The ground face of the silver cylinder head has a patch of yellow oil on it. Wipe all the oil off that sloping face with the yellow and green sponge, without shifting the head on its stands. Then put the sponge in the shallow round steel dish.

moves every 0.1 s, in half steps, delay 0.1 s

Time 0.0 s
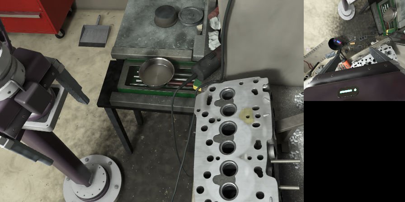C557 R447607303515599503543491590110e411552356

hold
R504504501500498500500
R522518512499486501500
R551544527497468500500
R580578551496446502500
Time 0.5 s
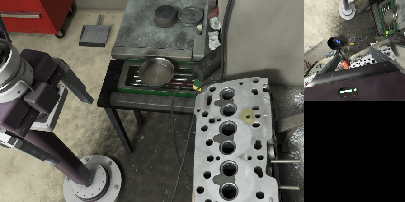C557 R450609304514599504537491593110e412552356

R599612579494426503500
R603644612493408505500
R588674644493392505500
R564694671493382502500
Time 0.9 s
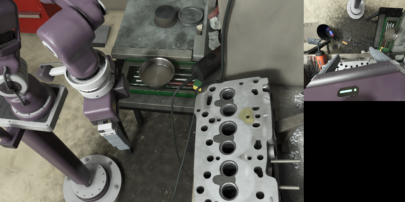C557 R469635322508599506482495598110e422555362

R536692678493382496500e551540575
R513676671491386489500e539542582
R485658654488392486500e528542582
R454642628482396487500e518542581
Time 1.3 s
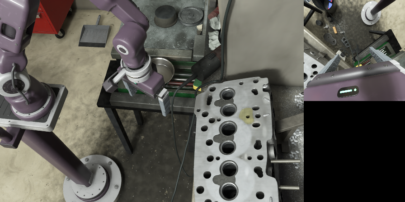C557 R476673357505600505416502554110e434564377

R427624596477398490500e511544580
R412600558471404496500e504544576
R408576527466412499500e498542571
R414552503465422503500
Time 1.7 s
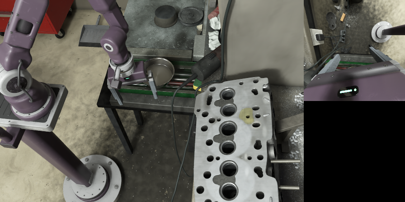C557 R464695374511599494401510493110e436574394

R426532487466432505500
R447518481472448504500e493526537
R464508483480464504500e498518523
R481504488489480503500
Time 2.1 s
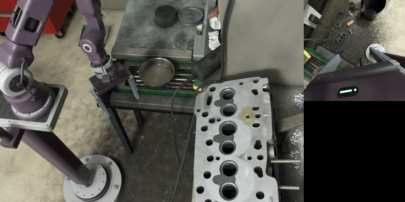C557 R448703372517596476418500443110e435581406

R491502495
hold
R500500500
hold
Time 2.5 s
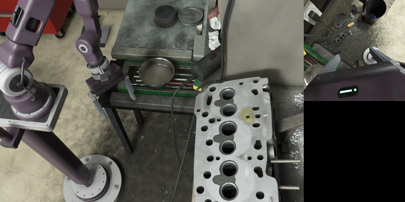C557 R446704371517595474422497438110e434582407

hold
R504502504500498500500
R521508516501494496500
R547516534502486491500e511514502
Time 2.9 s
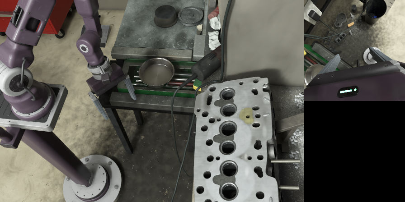C557 R447704372518595474422497437110e434582407

R575524557503478484500e521522500
R599530579503470479500e527530503
R618532596503466476500e533538503
R629530608500464473500e538544500
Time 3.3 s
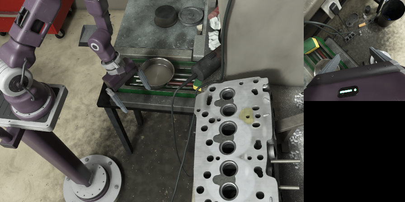C557 R463709384532592480434507425110e438587409

R635524614498466469500e544550496
R630516610494470468500e545554492
R623510600490476472500e545558489
R611504587488484478500e542560489
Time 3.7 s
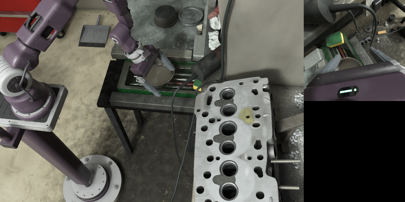C557 R490715406554583486455514412110e445597409

R595502567486490482500e536560490
R577502549485496489500e531556490
R563502532486500495500e528552490
R549502520487502499500e524546489
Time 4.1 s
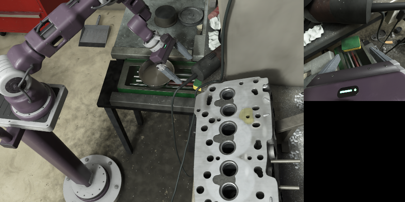C557 R508715418562576479460507409110e453609407

R536504511490502502500e518536489
R523502505494502503500e512526492
R511502502497502503500
R504502501
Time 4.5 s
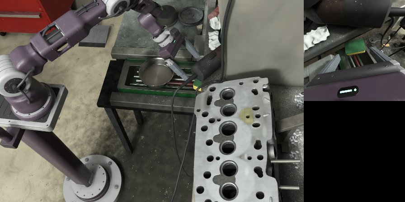C557 R514716420560575473458501409110e457617405

hold
hold
R511508494
R521520486
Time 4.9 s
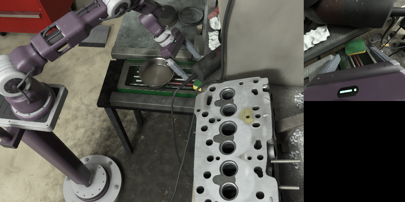C557 R514716420559576472458500409110e458618405

R534532480500500497500
R540542477
R543542477
R537536480
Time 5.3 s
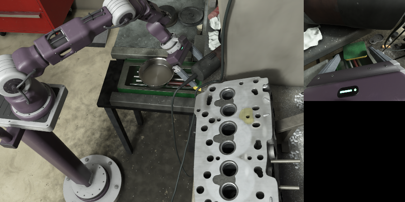C557 R521722417560575472458500409110e460625403

R530530484
R522522490
R512512495500500500500
hold
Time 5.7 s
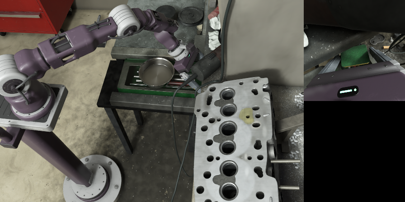C557 R527729413560575472458500409110e462633400

hold
R500498500500500500460
R500500500500500500460
R500500500500500500460
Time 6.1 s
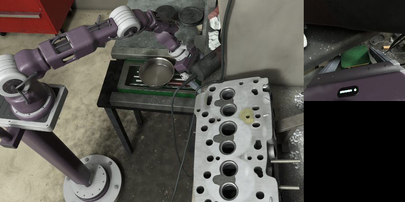C557 R528729413560575472457500409107e462634399

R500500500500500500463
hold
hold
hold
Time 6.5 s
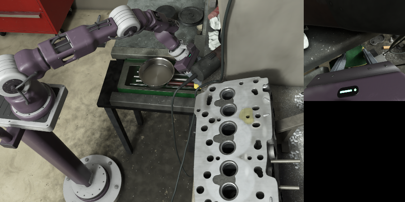C557 R528728413560575472457500409061e462633399

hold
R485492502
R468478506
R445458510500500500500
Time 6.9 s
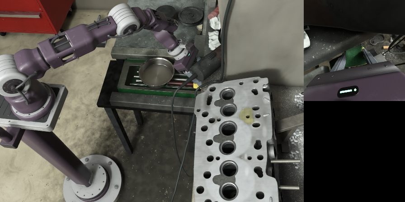C557 R526727413560575472458500409060e462632400

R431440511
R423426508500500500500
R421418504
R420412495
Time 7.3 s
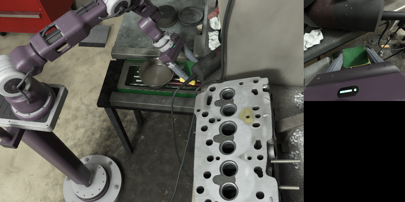C557 R512714415561575473459501409083e458616403

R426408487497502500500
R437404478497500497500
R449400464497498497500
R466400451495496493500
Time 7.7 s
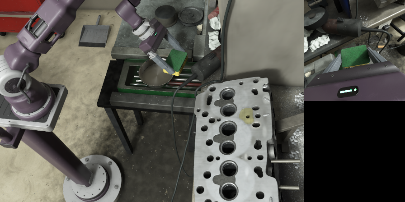C557 R498695412562574474460501409092e450595402

R481400440494494489500
R498404431494492486500
R512410422495492485500
R527416414494492483500
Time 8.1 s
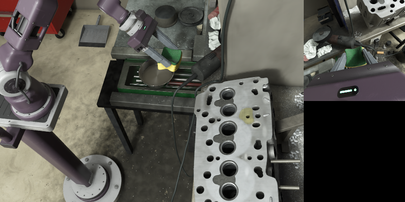C557 R495675400569568476465502406060e441577393

R537424412494492483500
R542428409492490485500
R542432412494490486500
R545434409495492485500
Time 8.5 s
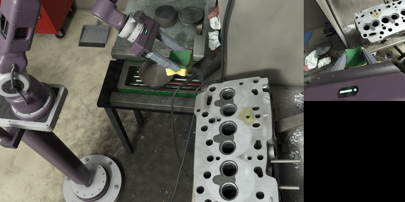C557 R502660382578559479473502404060e434565381

R548438408495492485500
R550444405495492485500
R553448405495494488500
R555456404497494489500
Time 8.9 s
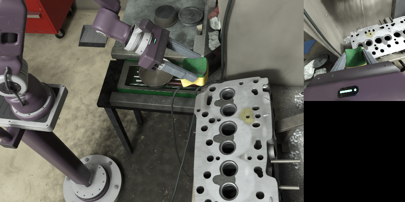C557 R512648363584551483479501402060e429560369

R556462405497496492500
R555472409498496493500
R553480418498498493500
R541490437
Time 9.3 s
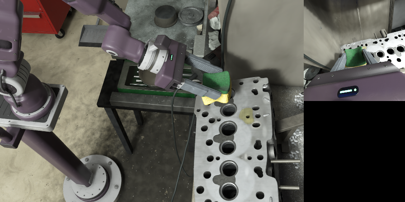C557 R524641344587547485483501402060e429559358

R528494458498500496500
R516498479
hold
hold
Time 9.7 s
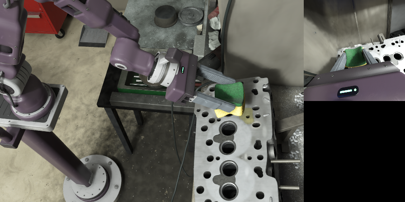C557 R529640336588545485483500401060e433561353

hold
R511520497500498500500
R525542490
R537562485
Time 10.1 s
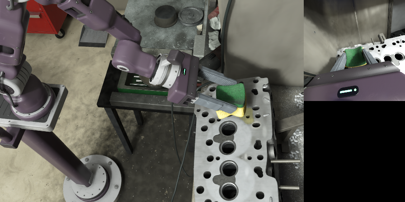C557 R530642336588545486484500401060e434562352

R542570484
R532552488
R517526494
hold
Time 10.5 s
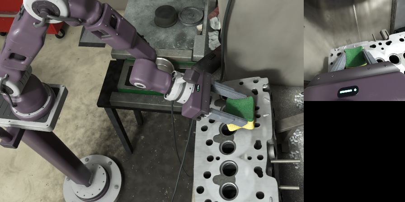C557 R537653333589544486484500401060e445571348

hold
hold
R503504503
R505504515
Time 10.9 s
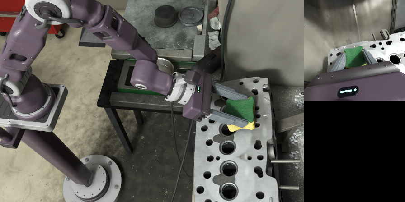C557 R537654333589544486484500401060e446572348

R510502531
R516500544
R521498543
R515498508
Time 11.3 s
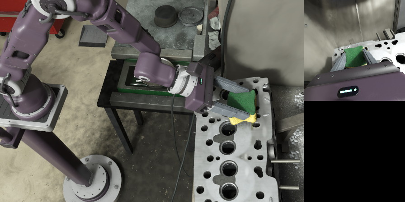C557 R540653339588544485484500401060e447572352

R504500471
R496502448
R491502441
R491502438
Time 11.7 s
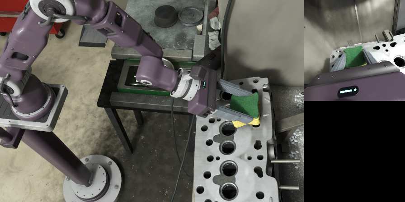C557 R540653334589544486484500401060e447572350

R491502438
R488504438
R486504441
R478510461e488500462
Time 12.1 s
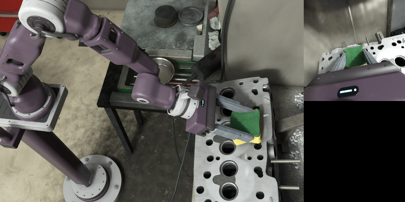C557 R539653323589544486484500401060e445572341

R471514487
R478514521
R495508544
R507504558
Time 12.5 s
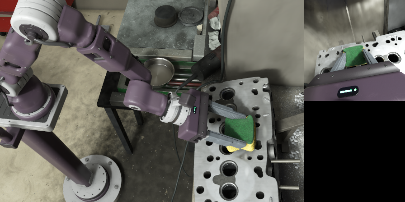C557 R534654320589544486484500401060e443572337

R510504560
R512504562
R512504565
R510504563
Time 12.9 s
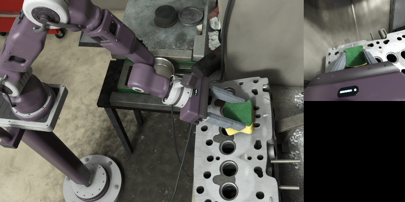C557 R536654333589544485483500401060e446572346

R509502562
R504498561
R497488557
R481470545
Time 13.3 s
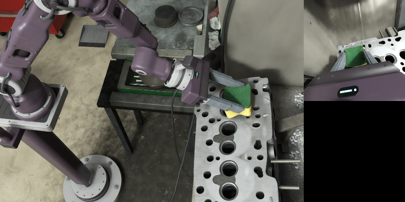C557 R537654345588544485483500401060e447572354

R466450531
R457436518
R458436511
R466448505
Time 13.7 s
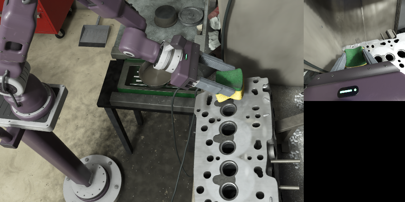C557 R530643350588544485484500401060e438564360

R477462501
R489480501
hold
hold
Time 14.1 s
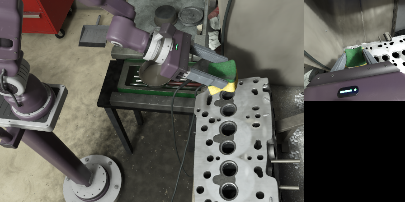C557 R526637351588545486484500401060e429559361

hold
hold
hold
hold
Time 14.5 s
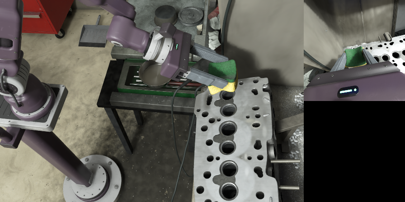C557 R526637351588545486484500401060e429559361

hold
hold
hold
hold
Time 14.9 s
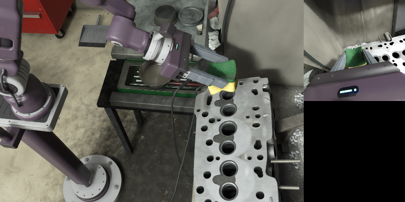C557 R526637351588545486484500401060e429559361

hold
hold
hold
hold
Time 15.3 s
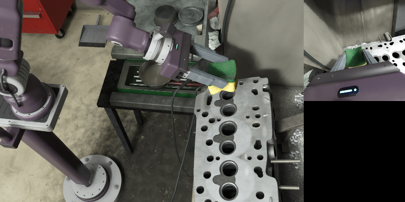C557 R526637351588544486484500401060e429559361

hold
hold
hold
hold
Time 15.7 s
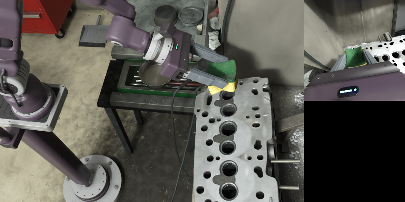C557 R526637351588544486484500401060e429559361

hold
R488506516500496503500
R476512535500492506500
R462522557499488507500
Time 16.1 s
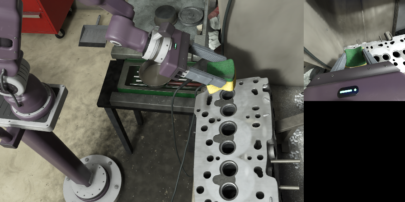C557 R525638353588546487486500401060e429559361

R453532576499484510500
R446542589498480511500
R447550595496480513500
R448556596499482513500
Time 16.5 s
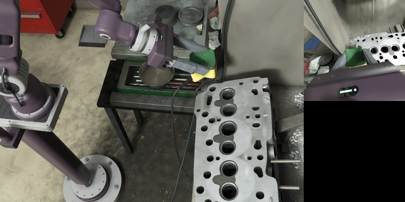C557 R515645369586551497497498400060e426558365

R450558597499482513500
R451558596499482513500
R452562597498482511500
R454566593499482510500
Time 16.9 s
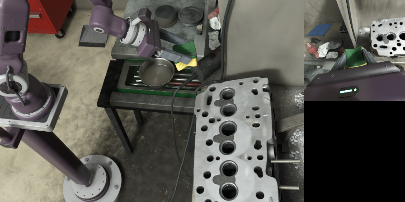C557 R505656389581558506510497401060e429560372

R454568590501482511500
R455574583499482513500e538540542
R454580580498482511500e542550546
R454586572498482511500
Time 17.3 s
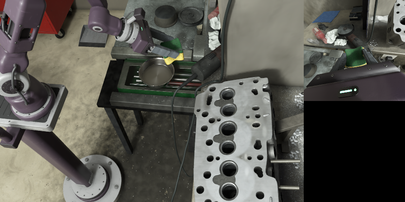C557 R495671407575564515522497402060e436568383

R454590566499480513500
R455596559499480513500
R457598550499480513500
R459596539499480513500
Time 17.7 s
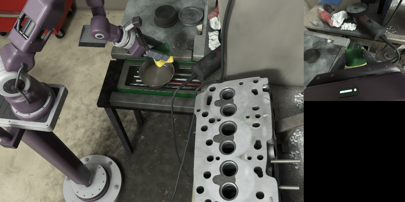C557 R486690420568570523535498406060e445581393

R463590529499482513500
R474570520500486508500
R484546512500490506500
R490522505
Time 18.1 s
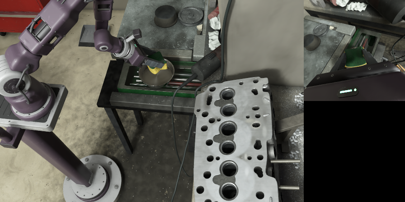C557 R480707426560574530545500411060e452596400

R496508502
hold
hold
hold
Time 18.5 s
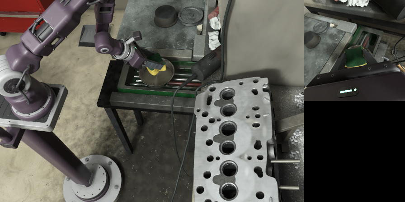C557 R479709426559575531546500411060e453599400

R501516499
R500534500
R500548500
R500554500
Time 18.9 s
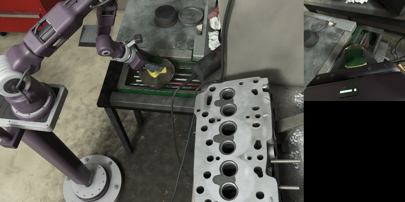C557 R479713426559575531546500411060e455602401

R499548499e517550502
R499534501
R500516500
hold
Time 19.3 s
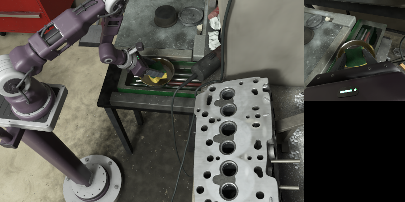C557 R479722426559575531546500411060e458613402

hold
R500502500500500500540
R500502500500500500540
R500500500500500500540
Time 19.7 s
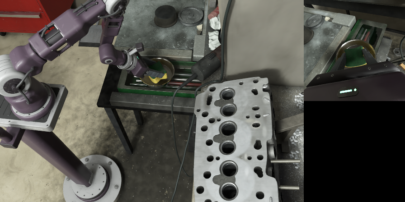C557 R479722426559575531546500411060e458613402

R500500500499500501540
R500500500500500500535
R500500500500500500500
R500500500
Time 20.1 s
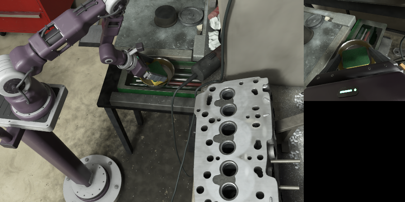C557 R479722426559575531546500411104e458613402

hold
R500490500
R499474499
R494454497
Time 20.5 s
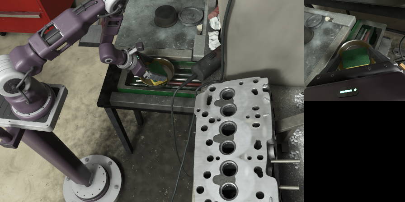C557 R479721426559575531546500411104e458612402

R487434494
R478418488
R467408483
R461410481
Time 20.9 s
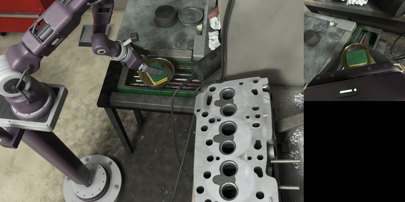C557 R476706424558575531546500411104e454599400

R459420479
R467436483
R474454487
R485474492
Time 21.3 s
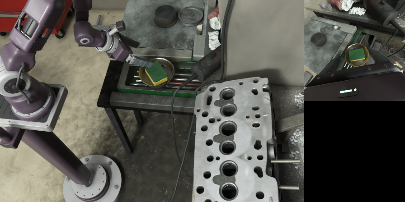C557 R468691420558575531546500411104e444582397

hold
R500498500
hold
hold
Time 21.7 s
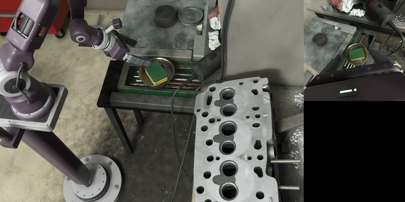C557 R467689420559575531546500411104e441579396

hold
hold
hold
hold
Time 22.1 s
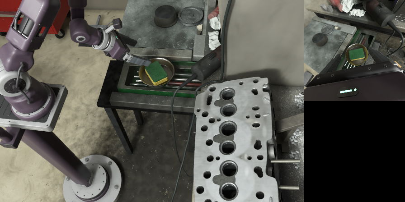C557 R467689420559575531546500411104e441579396

hold
hold
hold
hold
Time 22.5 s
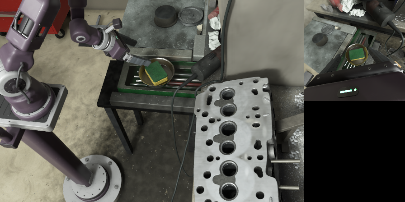C557 R467689420559575531546500411104e441579396

hold
hold
hold
hold
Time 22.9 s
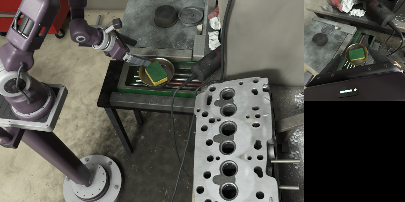C557 R467689420559575531546500411104e441579396

done
